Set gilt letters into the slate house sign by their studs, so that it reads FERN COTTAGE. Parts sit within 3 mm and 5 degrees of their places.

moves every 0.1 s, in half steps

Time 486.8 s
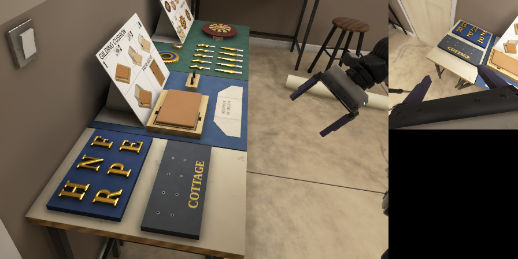C539 R576612404429568483453472584110e663649400

hold
R497500500
R491502503e507490499
R476504506499504499500e513478502
R460508510497506497500e505474511
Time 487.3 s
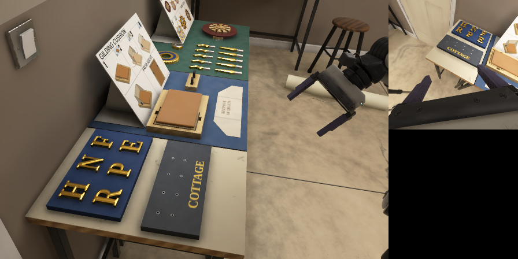C539 R573613405429569483454472584110e664646400

R439512514497508497500e485476525
R417514520497512497500e468476539
R405516524496514496500
R399518524496514496500
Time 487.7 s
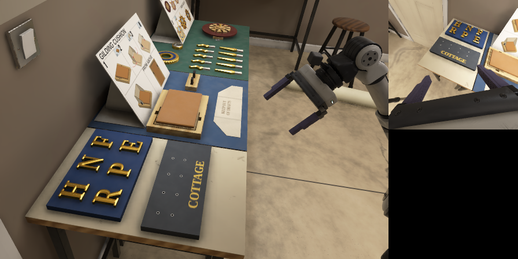C539 R557616409430570487459476588110e658641408

R397518525496514496500
R397518525496514496500e438470545
R396518524496516496500e435468542
R396518524496516496500e430470539
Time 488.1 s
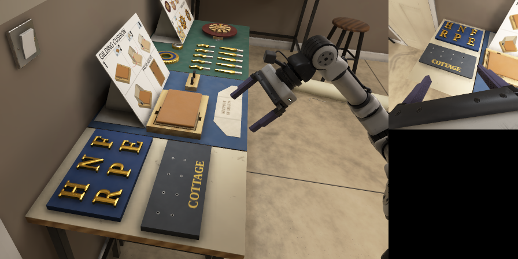C539 R535620414432573491468481593110e645634418

R396518527496514496500e424470536
R396520527496514496500e421476530
R397518525497516497500e409496523
R399514524497516497500e363558506
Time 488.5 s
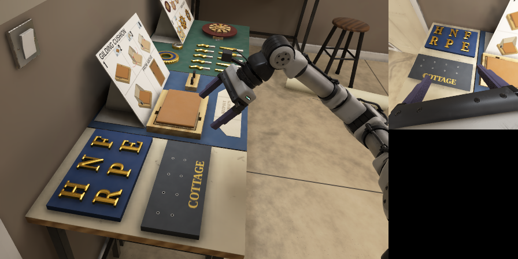C539 R513624420434575496477486596110e627629425

R399516524496514496500e335594485
R396522524493514496500e342574473
R396522524496516496460e369536472
R397520525496516496460e389514473
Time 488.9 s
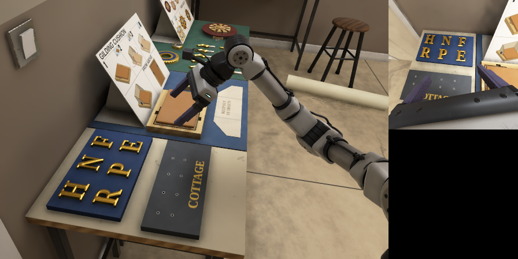C539 R491628425436577499486490599110e594643421

R397520525496516496460e400498473
R397524525496516496500e409490473
R397526525496516496460e414482474
R399528527496516496471e417476471
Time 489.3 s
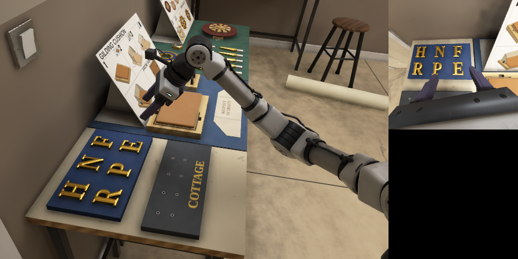C539 R469633431440580502497495600067e574641415

R400532525496516496500
R405540524497514497500
R407548524497514497500
R412558523496516496500
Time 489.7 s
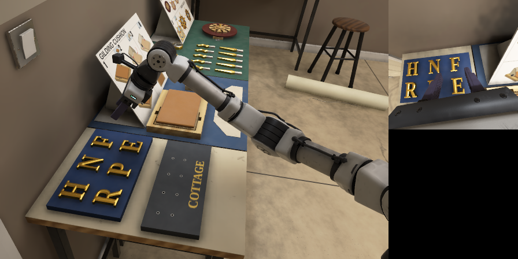C539 R450640436443582505506497600052e558633408

R424566519496514496500
R443572515497510497500
R464570512499508499500
R483560505e490510487
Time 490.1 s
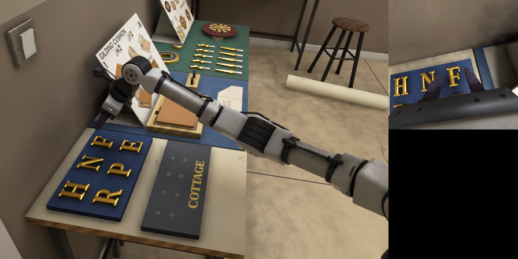C539 R435656439446584508515500599052e547629400

R494544503e500512497
R499526501
R499514501
R500506500
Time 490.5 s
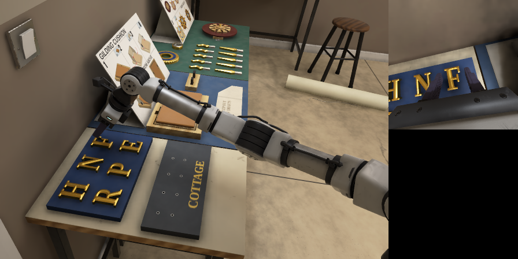C539 R434662440446584508515500599052e547631400

hold
R500500500
hold
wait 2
R503504497
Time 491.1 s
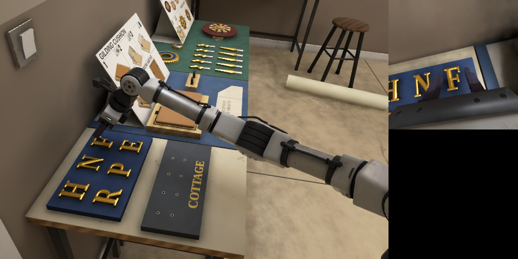C539 R434662440446584508515500599052e547631400

R504512493
R506526492
R506538492
R506542495
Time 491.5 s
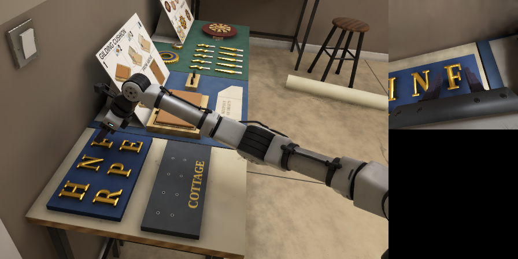C539 R435667438446584508516500599052e549635400

R503536497500500500475
R500522500
R500512500
R500506500
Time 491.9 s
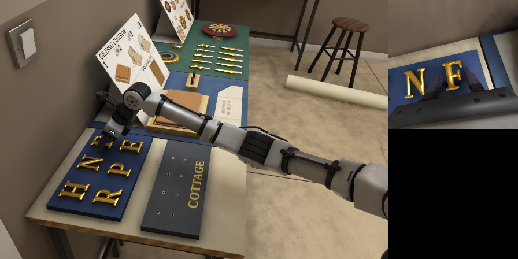C539 R436673438446584508515500599047e550638399

R500502500
hold
hold
R500500500500500500496
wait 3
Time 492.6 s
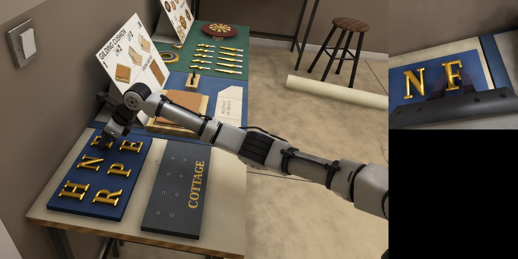C539 R436673438446584508516500599031e550639399

R500498500e492512486
Re484522474
Re482522470
Re482518470
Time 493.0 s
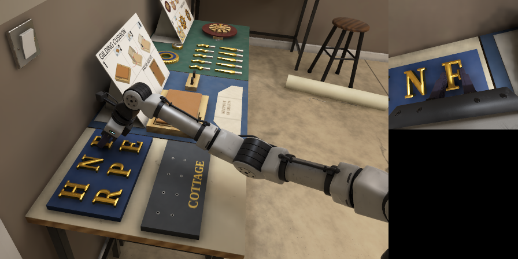C539 R436673438446584508515500599031e547642395

Re481514468
Re480512467
Re480510467
R500500500e480508467
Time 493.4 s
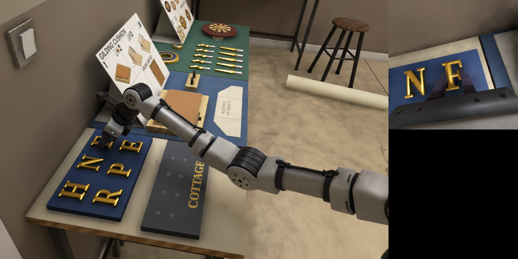C539 R436673438446584508515500599031e543645388

Re478504468
Re478500468
Re480498470
Re480496470
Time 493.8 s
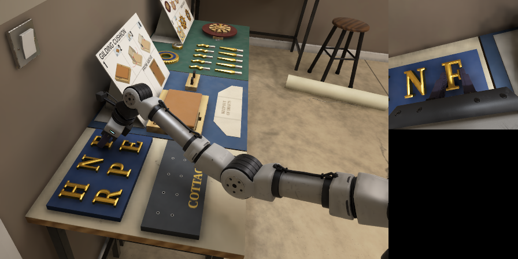C539 R436673438446584508515500599031e538645381

Re478492468
Re478490468
Re480488470
R500500500e480486470
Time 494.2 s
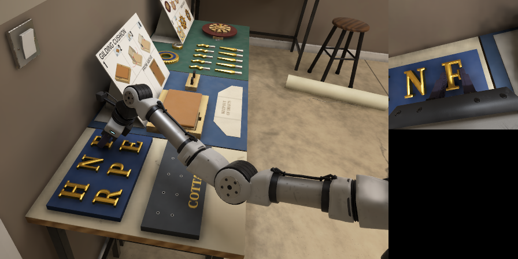C539 R436673438446584508515500599031e534643375

Re480480470
R500498500e480478473
Re481476474
Re482474475
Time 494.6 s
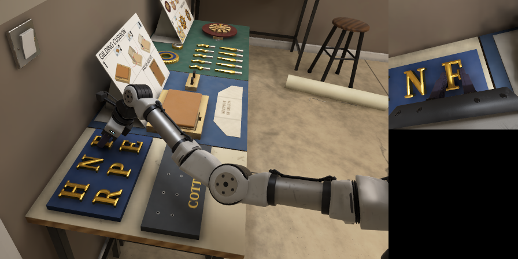C539 R436673438446584508515500599031e529639369

Re482470475
Re482468478
Re485468481
Re486466483
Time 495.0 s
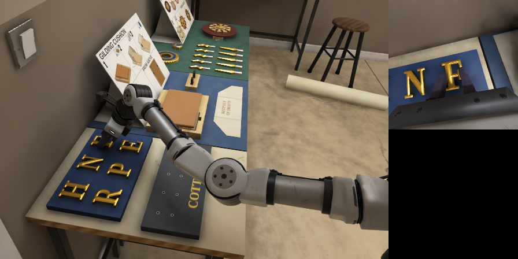C539 R436673438446584508515500599031e526632364

R501498501e488462484
Re489462488
Re492460488
R500496500
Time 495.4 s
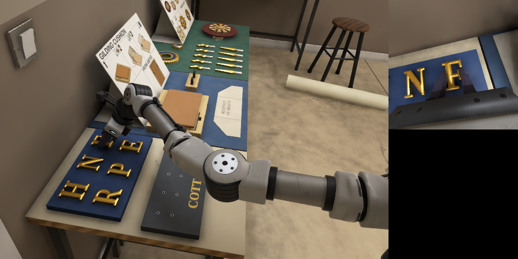C539 R436673438446584508515500599031e523624362

R500488500
R501474501
R503460497
R513454485
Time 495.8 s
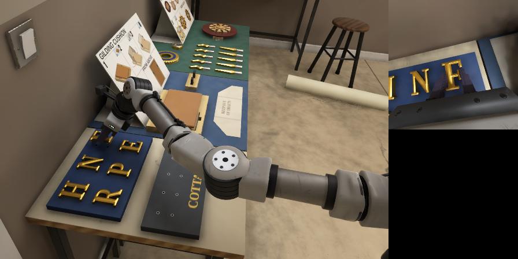C539 R436667437446584508515500599031e523621361

R526456470e485482443
R542466449
R559480431
R567492420
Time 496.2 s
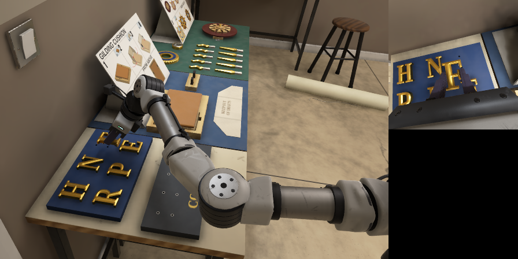C539 R445661428446583509515500599031e520620343

R572500416
R575502416
R576502414e517510399
R575502413
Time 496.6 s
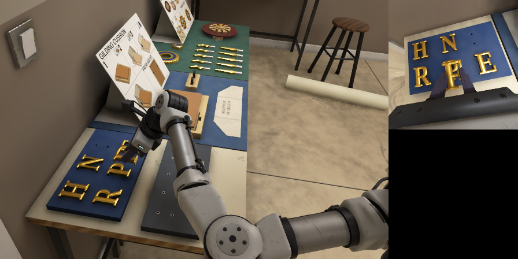C539 R462660407445583509515500599031e522623320

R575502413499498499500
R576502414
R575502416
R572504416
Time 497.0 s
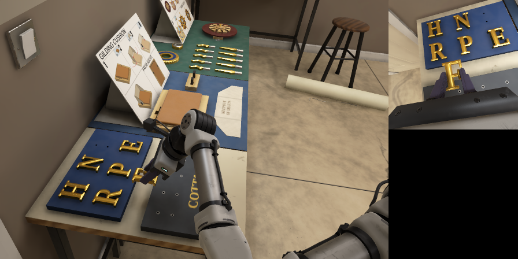C539 R476660391446583508515500599031e529627299

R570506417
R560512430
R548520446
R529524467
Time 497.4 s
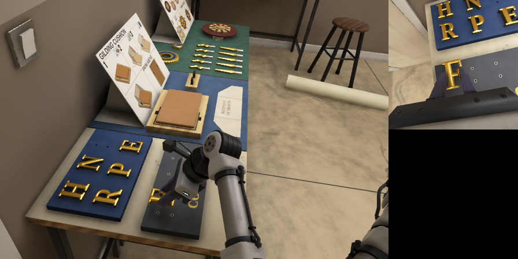C539 R489663376446584508515500599031e539630284

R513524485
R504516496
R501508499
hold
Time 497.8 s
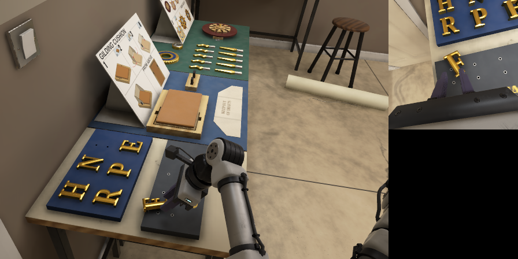C539 R491666374446584508515500599027e542632282

hold
R497500503496494498513
R496500507490488495500
R494498514485482492500
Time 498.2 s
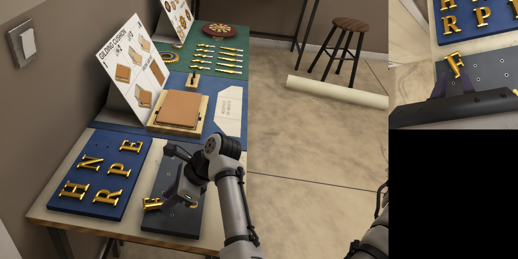C539 R490666375447585503510503599030e539631285

R492498515480476491500e446454565
R494498517478472491500e444438572
R494496517478472491500e450432575
R492494518479474492500e458436575
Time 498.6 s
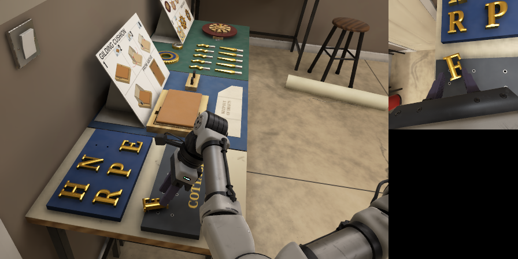C539 R488666379455587477490520597040e528620300

R492494515479476492500e467446573
R495496513486482494500e479458553
R498498507492490497500e488472531
R500498503496496498500
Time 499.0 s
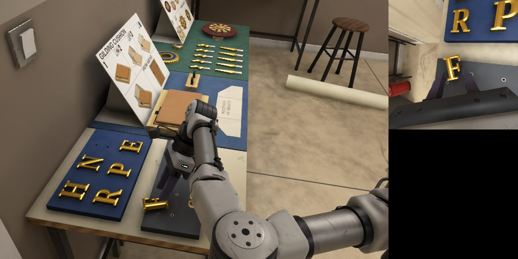C539 R488665381461585464480530593040e523610312

hold
hold
hold
hold
R497502497e500490503
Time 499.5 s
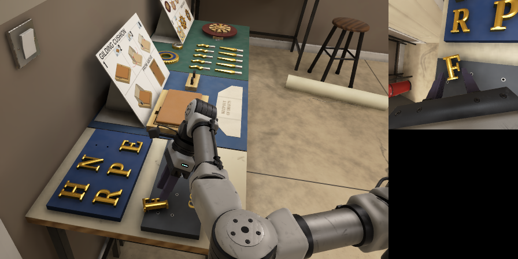C539 R488665381462585464480530593040e523610312

R493508496499500501500e500478503
R489516491494500503500e498472510
R486524488494500503500e498472513
R486524488e500474508
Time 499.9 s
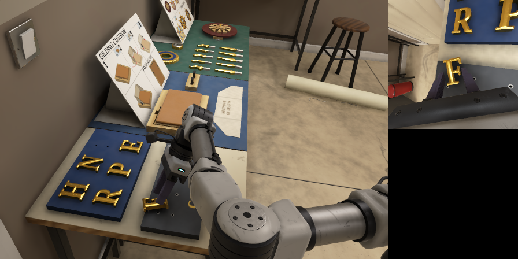C539 R485669379461583461479533592040e523605314

R490522490e501486499
R495514494500500500500e500496503
R497508497
R499504499
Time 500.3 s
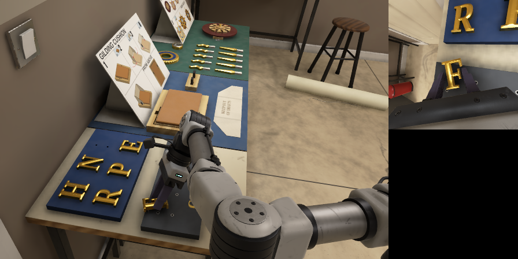C539 R484671378461583461479533592040e523603314

hold
hold
R500500500500500500487
hold
hold
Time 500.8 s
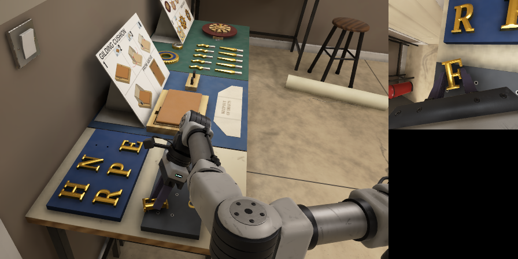C539 R484671378461583461479533592032e523603313

hold
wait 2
R500496500500500500496
R500490500
R500478500
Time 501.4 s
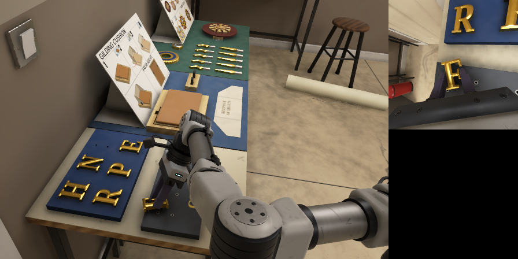C539 R484671378461583461479533592031e523603313

R500468500
R501462499506506500500
R504466499511514500500
R506474497517520500500
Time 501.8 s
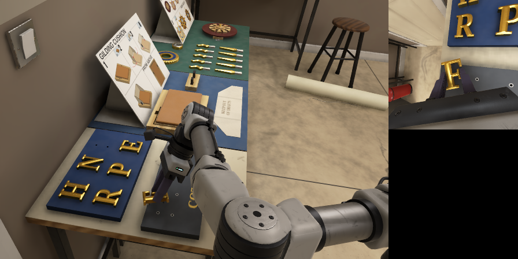C539 R484663378459585466484529594031e524599309

R510482496523522501500
R513488493524524499500
R516494491524526499500e536508430
R517500489523524501500
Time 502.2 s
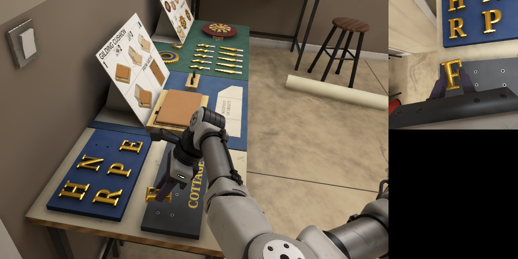C539 R487661376455589489501513599031e531600294

R519506491523524501500
R516516491517518500500
R513522490511510500500
R509524495
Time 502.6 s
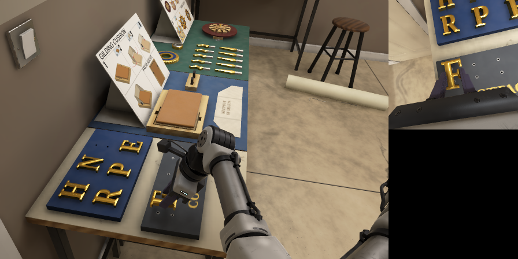C539 R490663374454589506514500599031e538606282

R503520497
R501512499
R500506500
hold
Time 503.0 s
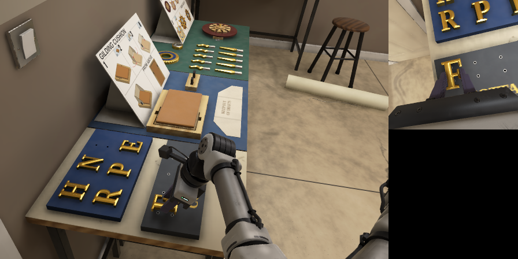C539 R491666374454589507514500599031e539608282

hold
hold
hold
R500500500500502500500
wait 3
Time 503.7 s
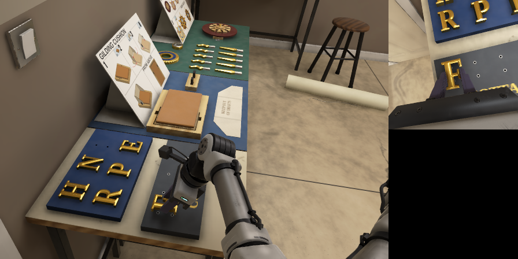C539 R491667374454589507515500599031e539608282

R500504500
R501508501
R501510501
R501512501
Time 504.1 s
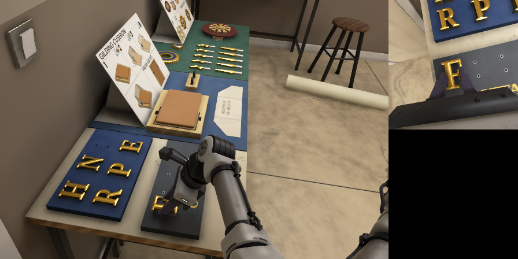C539 R491668374454589507515500599031e539608282

R501512501
R501512501
R500510500
R500510500
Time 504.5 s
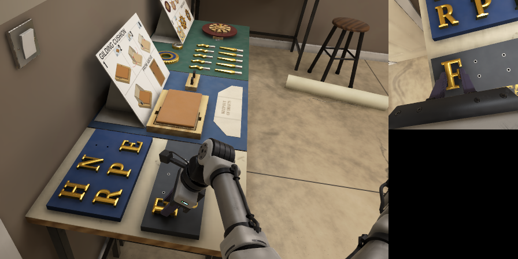C539 R491671374454589507515500599031e538610282

R500510500
R500512500
R500512500
R500510500
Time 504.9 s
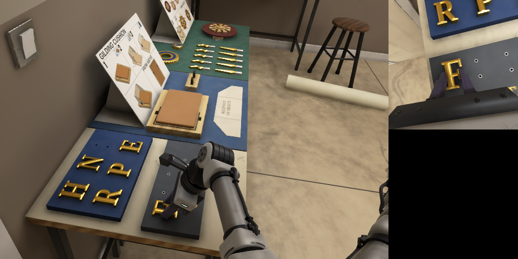C539 R491673374454589507515500599031e538611282

hold
R500504500
hold
hold
R500500500500500500500
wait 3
R500500500500500500511
hold
hold
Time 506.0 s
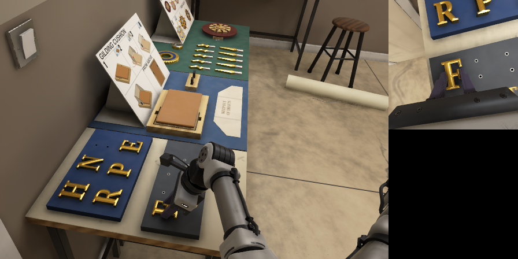C539 R491673374454588507515500599031e538611282

hold
hold
hold
hold
R500496500
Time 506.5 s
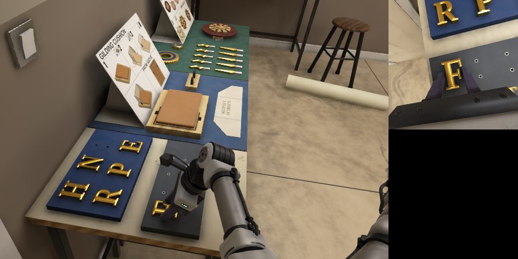C539 R491673374454588507515500599042e538611282

R500484500501500499500
R499466501
R495454510500500500511
R484454529
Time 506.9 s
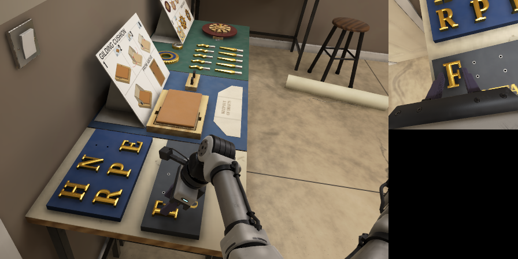C539 R491667375454588507515499599042e538608283

R470464553
R458476575500500503500
R451486588
R448494593501502504500
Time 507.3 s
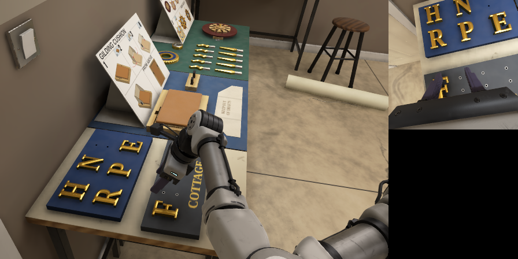C539 R483661390453588507515500599053e529606297

R448498596501502504500e461496592
R446500598501500504500
R445498596501500504500
R446498595503500506500
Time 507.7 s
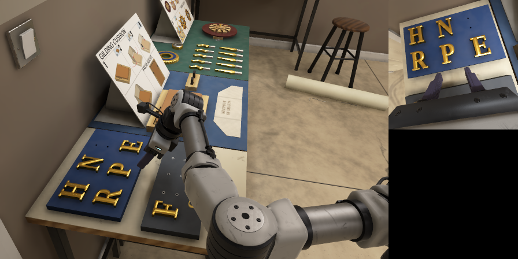C539 R471661411451587508515500599053e521606318

R448500593
R452504589501502504500
R457508577500502506500
R467514556
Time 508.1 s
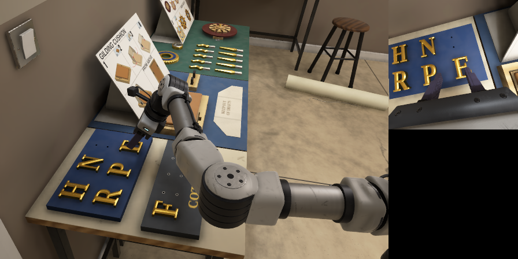C539 R461661429449586508516500599053e519609338

R479516536e502504540
R488516517
R496512507
R499508501
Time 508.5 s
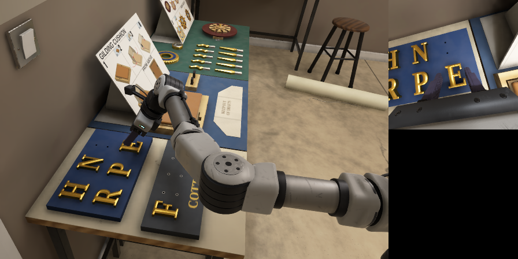C539 R458665434448585508516500599053e519610344

hold
hold
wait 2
R500504500
R499510499
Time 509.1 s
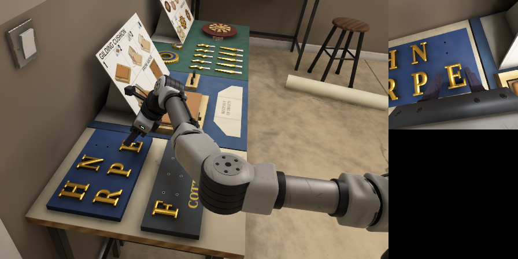C539 R458665434448585508516500599053e519610344

R499522499500498500500
R497532497
R499534499
R500528500500500500475
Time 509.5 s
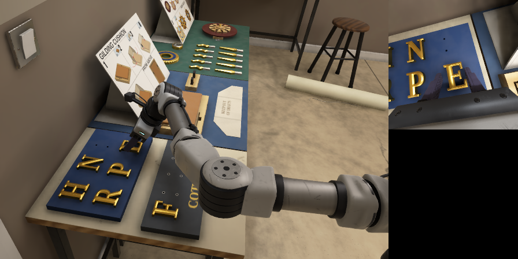C539 R458671434448585508515500599053e519613344

R500518500
R500510500
hold
hold
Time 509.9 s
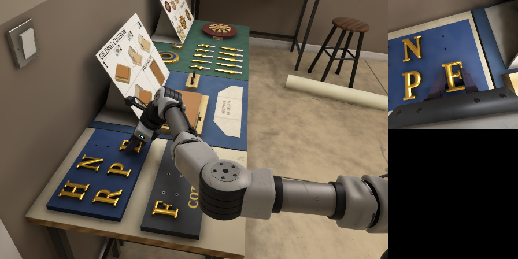C539 R458674434448585508515500599033e519615345

R500500500
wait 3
R500496500
R500490500
R500474500
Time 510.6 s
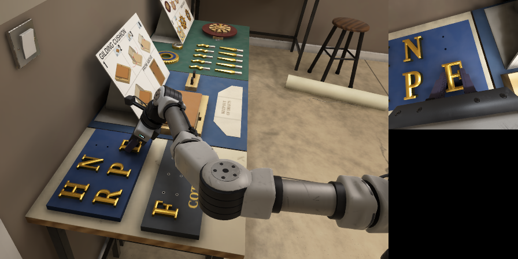C539 R458673434448585508515500599032e519614345

R503462497
R512456486
R523458470
R541470450e500472436
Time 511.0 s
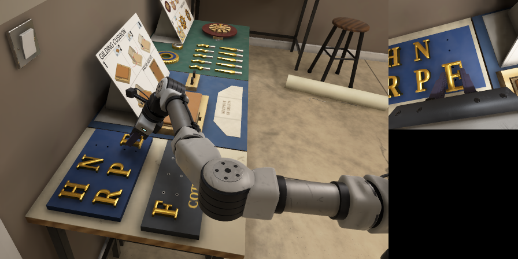C539 R460664431448585508515500599032e519610340

R554484435
R563492424
R567500420
R569502416499498499500
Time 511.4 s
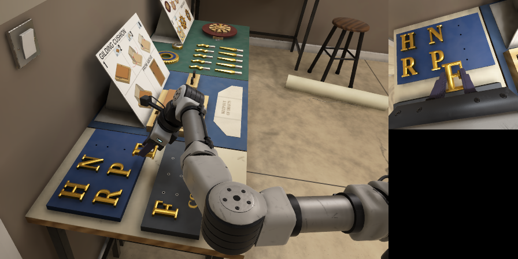C539 R473662416447585509515500599032e521607321

R567502417e522490416
R567506420
R563510424
R551516438
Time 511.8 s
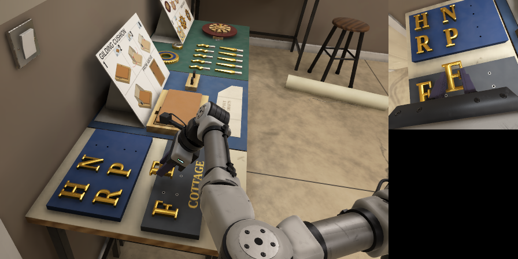C539 R487662398447585508515500599032e526606303

R537522454
R522524474
R510522490
R503514497
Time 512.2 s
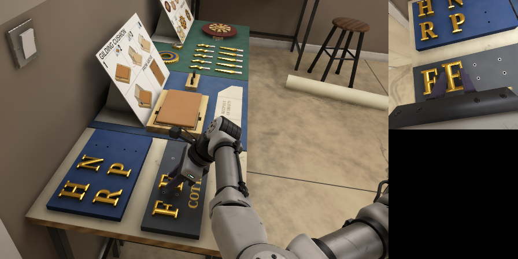C539 R492666392448585508515500599032e529609297

R500508500
hold
hold
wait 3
R500502500
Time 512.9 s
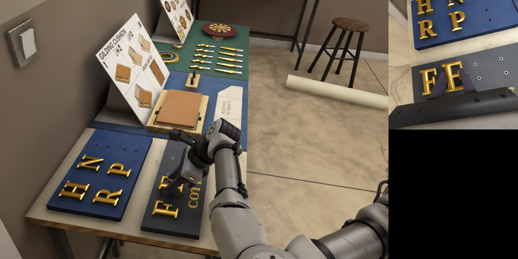C539 R493668392448585508515500599032e529609297

R500506500
R500508500
R500510500
R499510499500498500500
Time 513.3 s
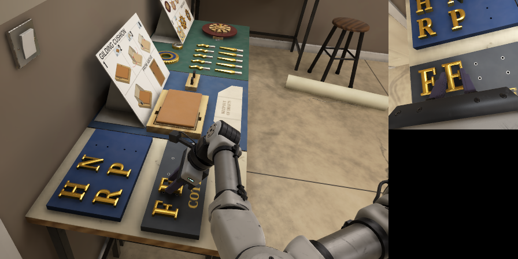C539 R493670392448585508515500599032e529610297

R497510500
R500510500
R500510500
R500510500
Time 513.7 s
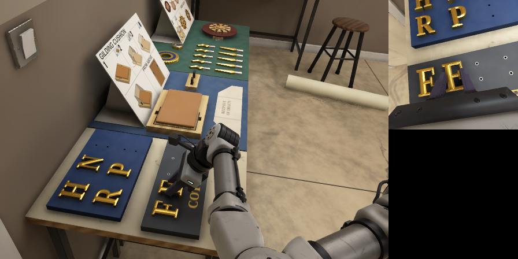C539 R492672392448585507514500599032e529611297

R500510500
R500508500
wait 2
R500502500500500500511
hold
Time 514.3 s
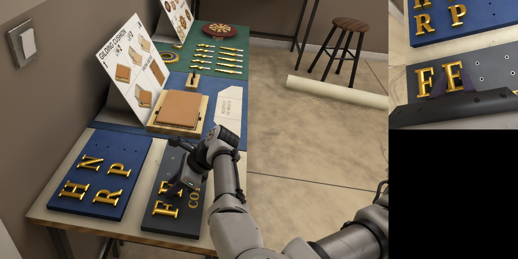C539 R492673392448585507514500599032e529612298

hold
hold
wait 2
R500498500
R500492500
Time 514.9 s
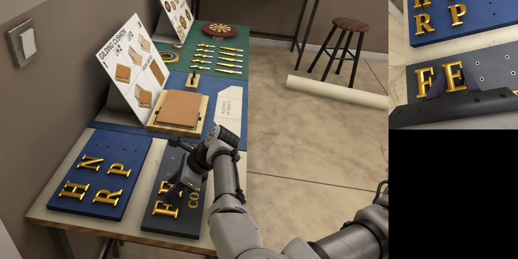C539 R492673392448585507514500599043e529612298

R500478500
R497462500
R482454498500500500518e501468499
R456456492
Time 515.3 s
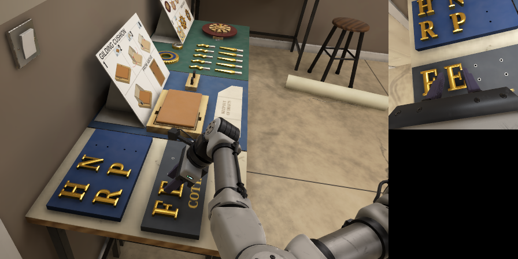C539 R491666392448585507514500599043e529608297

R432468487499502499500
R411482485500502497500
R399490483
R394496481500502500500
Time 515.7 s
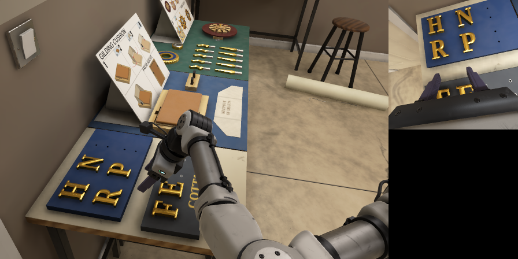C539 R473661389449586507515500599061e529606297

R397500482500502500500
R403504485e490506521
R420510488e491506520
R442516491500502500500e491508520
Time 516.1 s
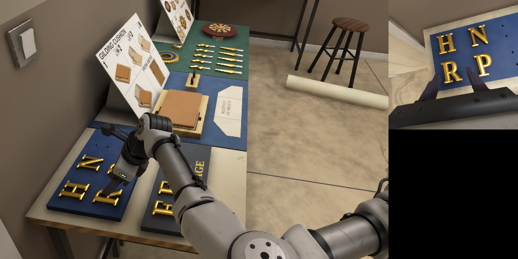C539 R453662385450586508515500599061e527607302

R465518495
R483514497
R496512498
hold
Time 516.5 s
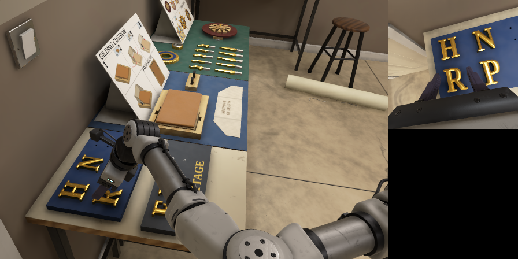C539 R448665384450586508516500599061e526609303

R499502501
hold
hold
hold
R501504499
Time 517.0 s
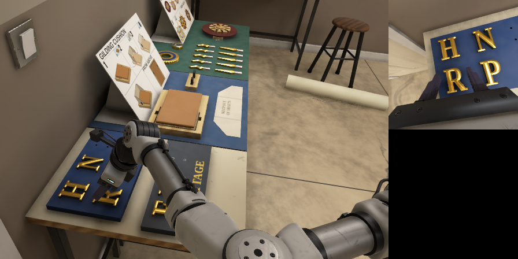C539 R448666385450586508516500599061e526610303

R501510499500498500500
R499520499
R499528499
R500530497
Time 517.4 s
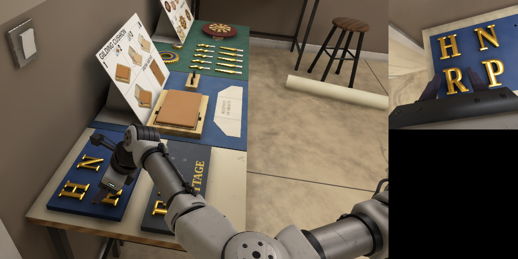C539 R448670384450586508515500599061e526612303

R501526499500500500475
R500516500
R499510501
R500504500
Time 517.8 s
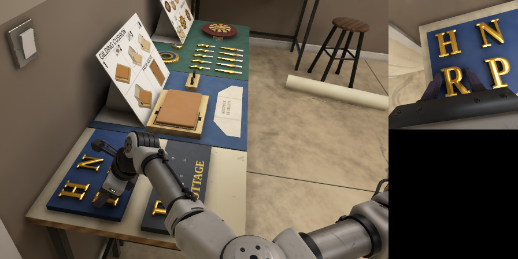C539 R448674384450586508515500599049e526614304

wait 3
R500500500500500500496
hold
hold
R500496500
R500488500
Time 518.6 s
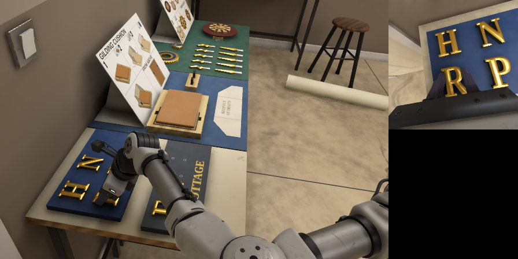C539 R448674384450586508515500599040e526614304

R500476500
R503464503
R514458509
R531458518
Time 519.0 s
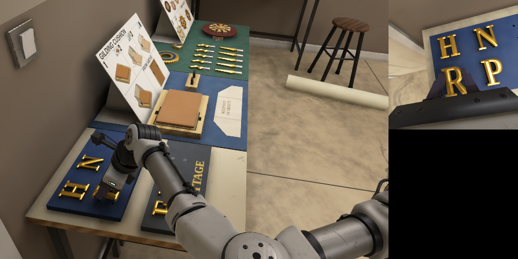C539 R449667385450586508515500599040e526611303

R553468530500498500500e501472499
R570482542
R581492550
R586496553
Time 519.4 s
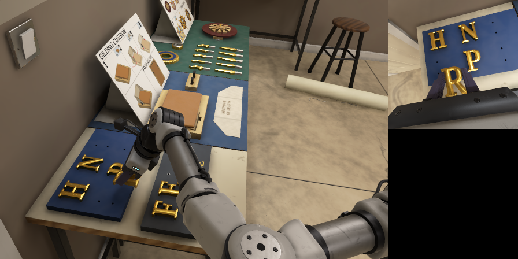C539 R463662393449586508515500599040e526607304

R589500553
R589502553
R586506553499498499500e488494534
R579510549
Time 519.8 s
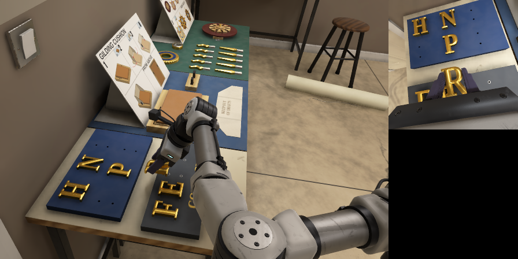C539 R482662404449586507514500599040e523606310

R564516539
R547522527
R526522516
R510518507
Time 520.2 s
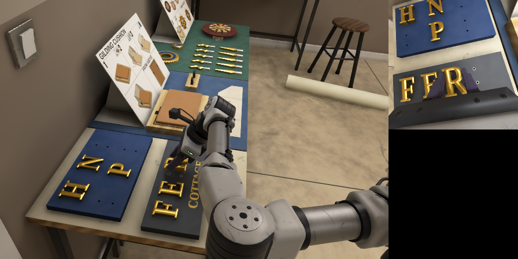C539 R493666411450586507513500599040e522608316

R501512501
R500506500
hold
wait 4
R500502500
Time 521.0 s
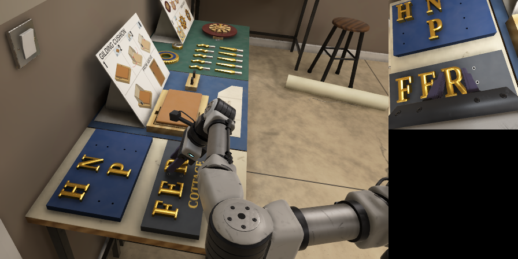C539 R493668411450586507514500599040e522609317

R499506501
R497510500
R497510500
R499510499
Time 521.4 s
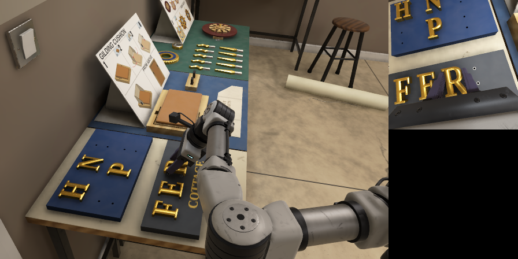C539 R492670411450586507514500599040e522610317

R500510500
R500512500
R500512500
R500510500
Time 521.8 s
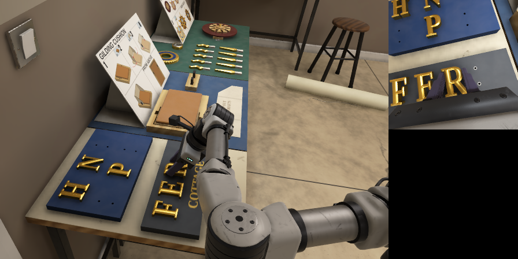C539 R492672411450586507514500599040e522611317

R500510500
R500508500
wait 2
R500500500
hold
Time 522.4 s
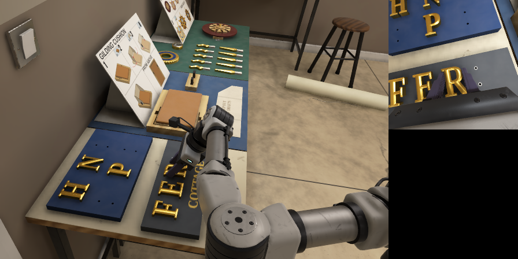C539 R492673411450586507514500599040e522612317

hold
hold
R500500500500500500511
hold
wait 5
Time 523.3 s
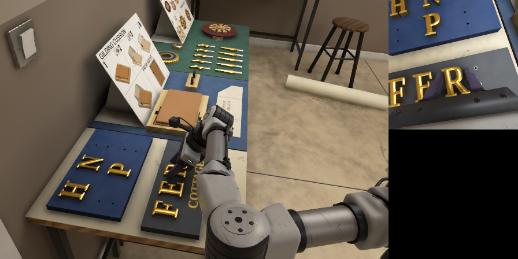C539 R492673411450586507514500599051e522612317

R500494500
R500482500
R497464500
R486452500500500500512
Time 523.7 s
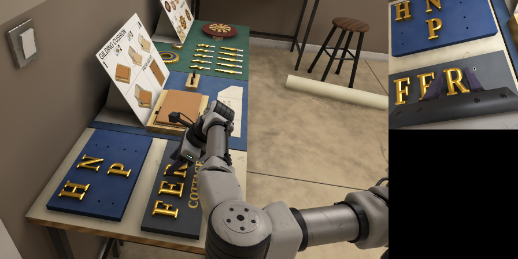C539 R492668411450586507514500599051e522610317

R460452502
R435464504501500501500
R409478506
R392488505500502503500e495496521
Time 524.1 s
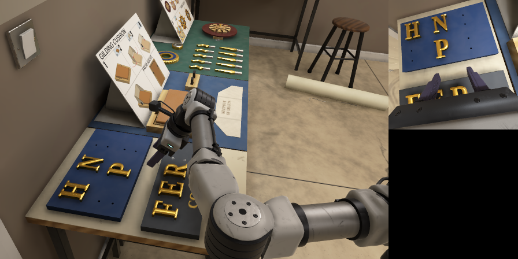C539 R476661412449586507514500599063e521607318

R388494507501502504500e495496524
R387498505501502504500
R385500507501502504500
R387500505501502504500
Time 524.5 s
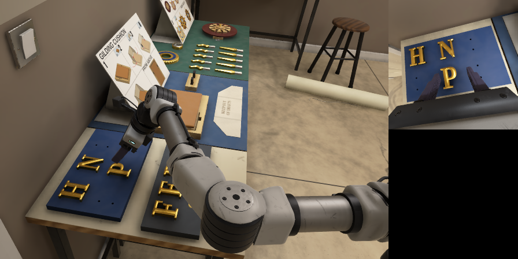C539 R452661413448585508515500599063e520608325

R392502505501502504500
R405506504
R428514505
R450516503e499506534
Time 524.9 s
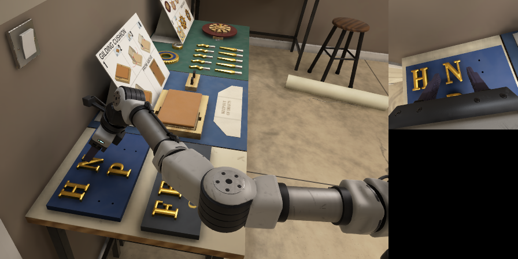C539 R433663414447585509516500599063e519611336

R474516502
R490514501
hold
R500504500
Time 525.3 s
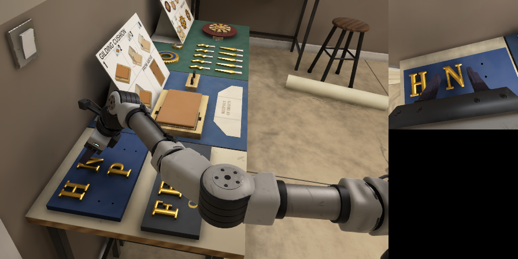C539 R431665415447584509516500599063e519612339

hold
hold
hold
R500504500
R499510499
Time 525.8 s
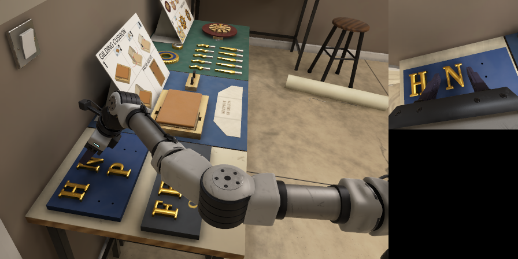C539 R431666415447584509516500599063e519612338

R500522497
R500532497
R500534497
R500528500500498500475
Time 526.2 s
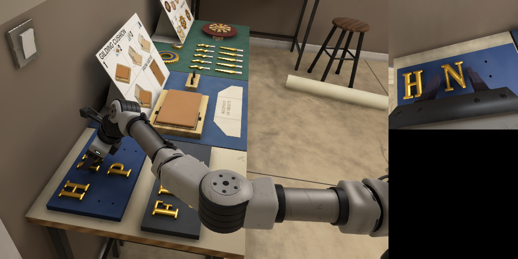C539 R431671414447584509516500599063e519615338

R500518500
R500510500
hold
hold
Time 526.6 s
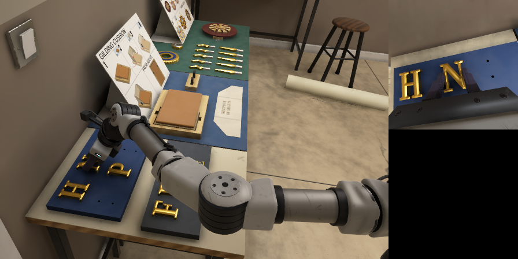C539 R431674414446584508515500599042e519617339

hold
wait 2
R500496500
R500488500
R501474501
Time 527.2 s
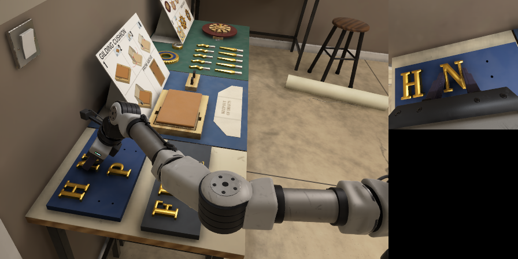C539 R431672414447584508515500599042e519616339

R504462502
R520456503
R541458508e499472476
R566470515e499474473
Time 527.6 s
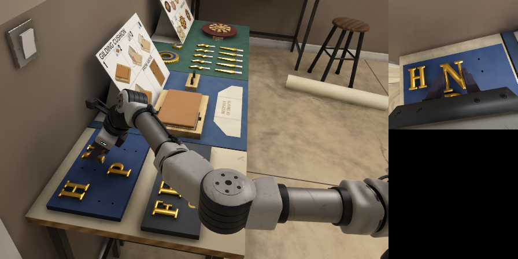C539 R436664415446584508515500599042e519612336

R586482521e501482472
R598494523e502484473
R604500523
R605502524
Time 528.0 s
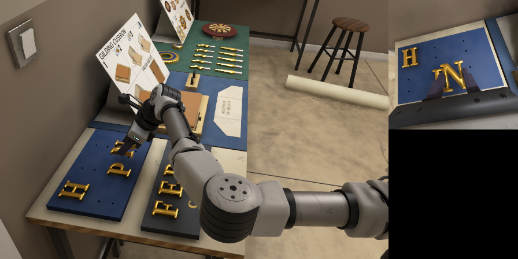C539 R459662420446584509515500599042e520608329

R605500524
R605502524499498499500
R605502524
R604504526e498496518
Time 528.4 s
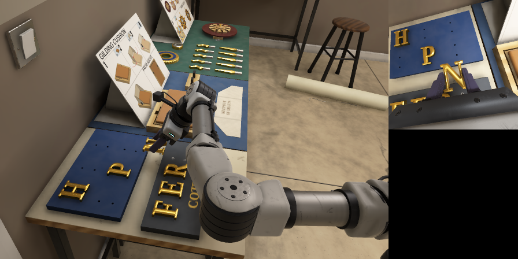C539 R481662425446584508514500599042e520608329

R598508523e499494520
R582516519
R560524514
R534522509
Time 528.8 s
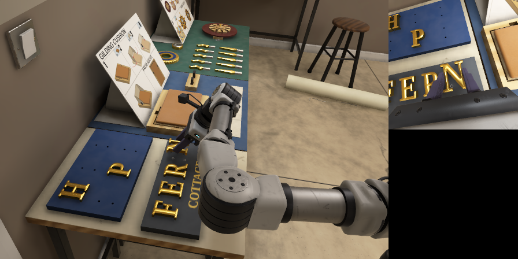C539 R497665428446584508514500599042e519608333

R515520505
R504514502
R501508501
hold
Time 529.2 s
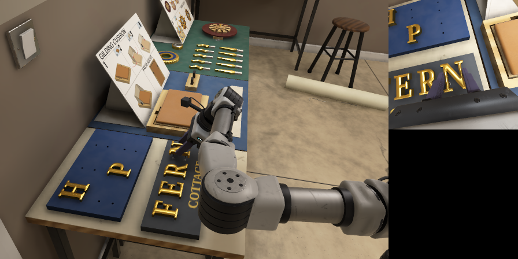C539 R498668429446584508514500599042e519610334

R500500500
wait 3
R500502500
R499506499
R499510499
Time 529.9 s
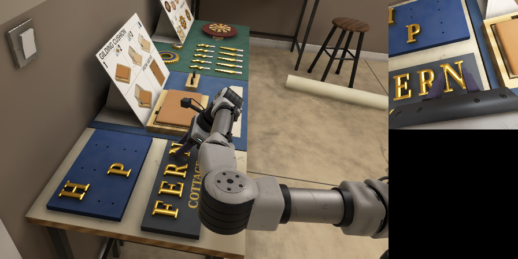C539 R498669429446584508514500599042e519610334

R497510500
R497510500
R500510500
R500510500500498500500
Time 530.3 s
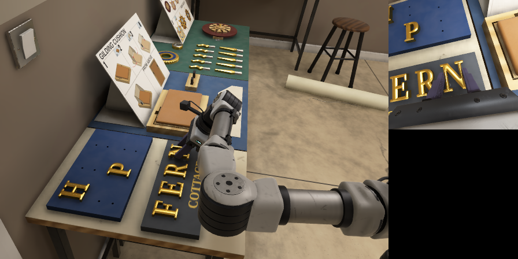C539 R498671429446584508514500599042e519611334

R500510500
R500512500
R500512500
R500508500
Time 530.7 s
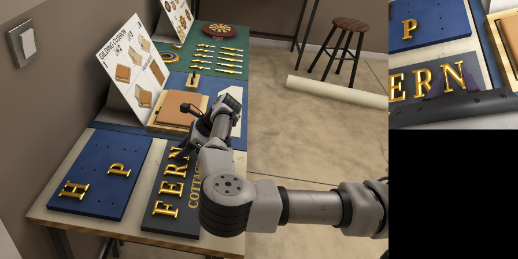C539 R498673429446584507513500599042e519613335

hold
hold
R500500500
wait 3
R500502500500500500511
hold
hold
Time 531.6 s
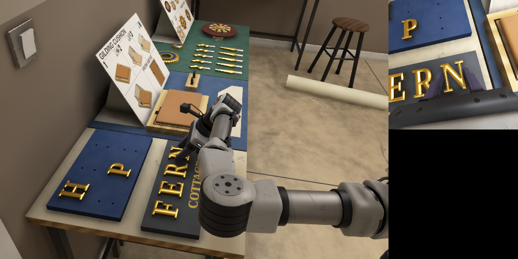C539 R498673429446584507513500599053e519613335

hold
R500498500
R500494500
R500482500500500500540
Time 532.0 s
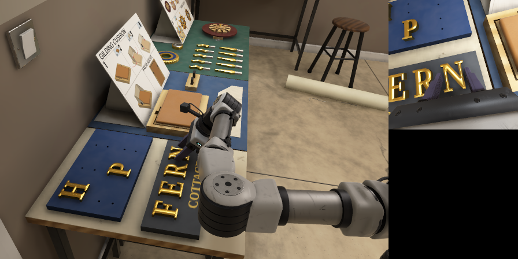C539 R498672429446584507513500599060e519613335

R501462499500500500540
R509442497500500500540
R526424495500500500529
R543416496
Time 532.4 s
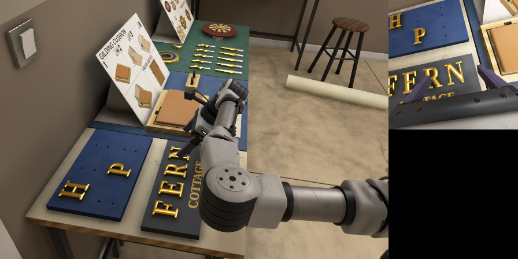C539 R500661428446584508513500599110e519607334

R557420493e504452502
R560434493
R551450493
R537468495
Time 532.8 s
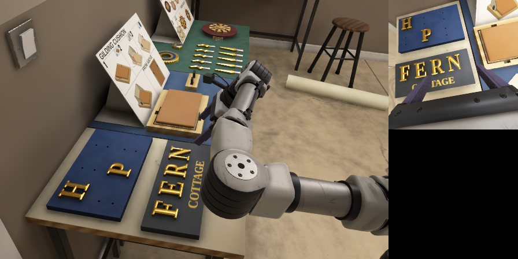C539 R513645426446584508513499599110e520599334

R523482498
R513490499
hold
hold
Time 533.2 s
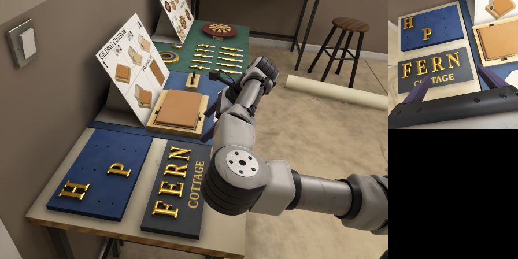C539 R515643426446584508513500599110e520597335

hold
hold
hold
hold
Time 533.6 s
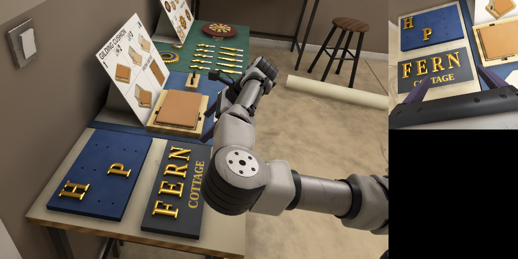C539 R515644426446584507513500599110e520598335

hold
hold
hold
hold
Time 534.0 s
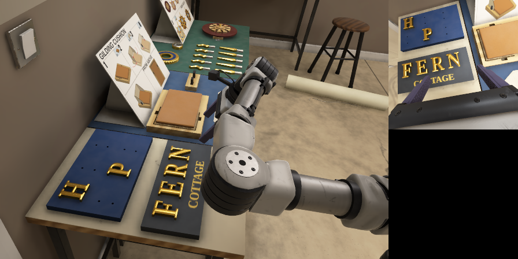C539 R515644426446584507513500599110e520598335

done
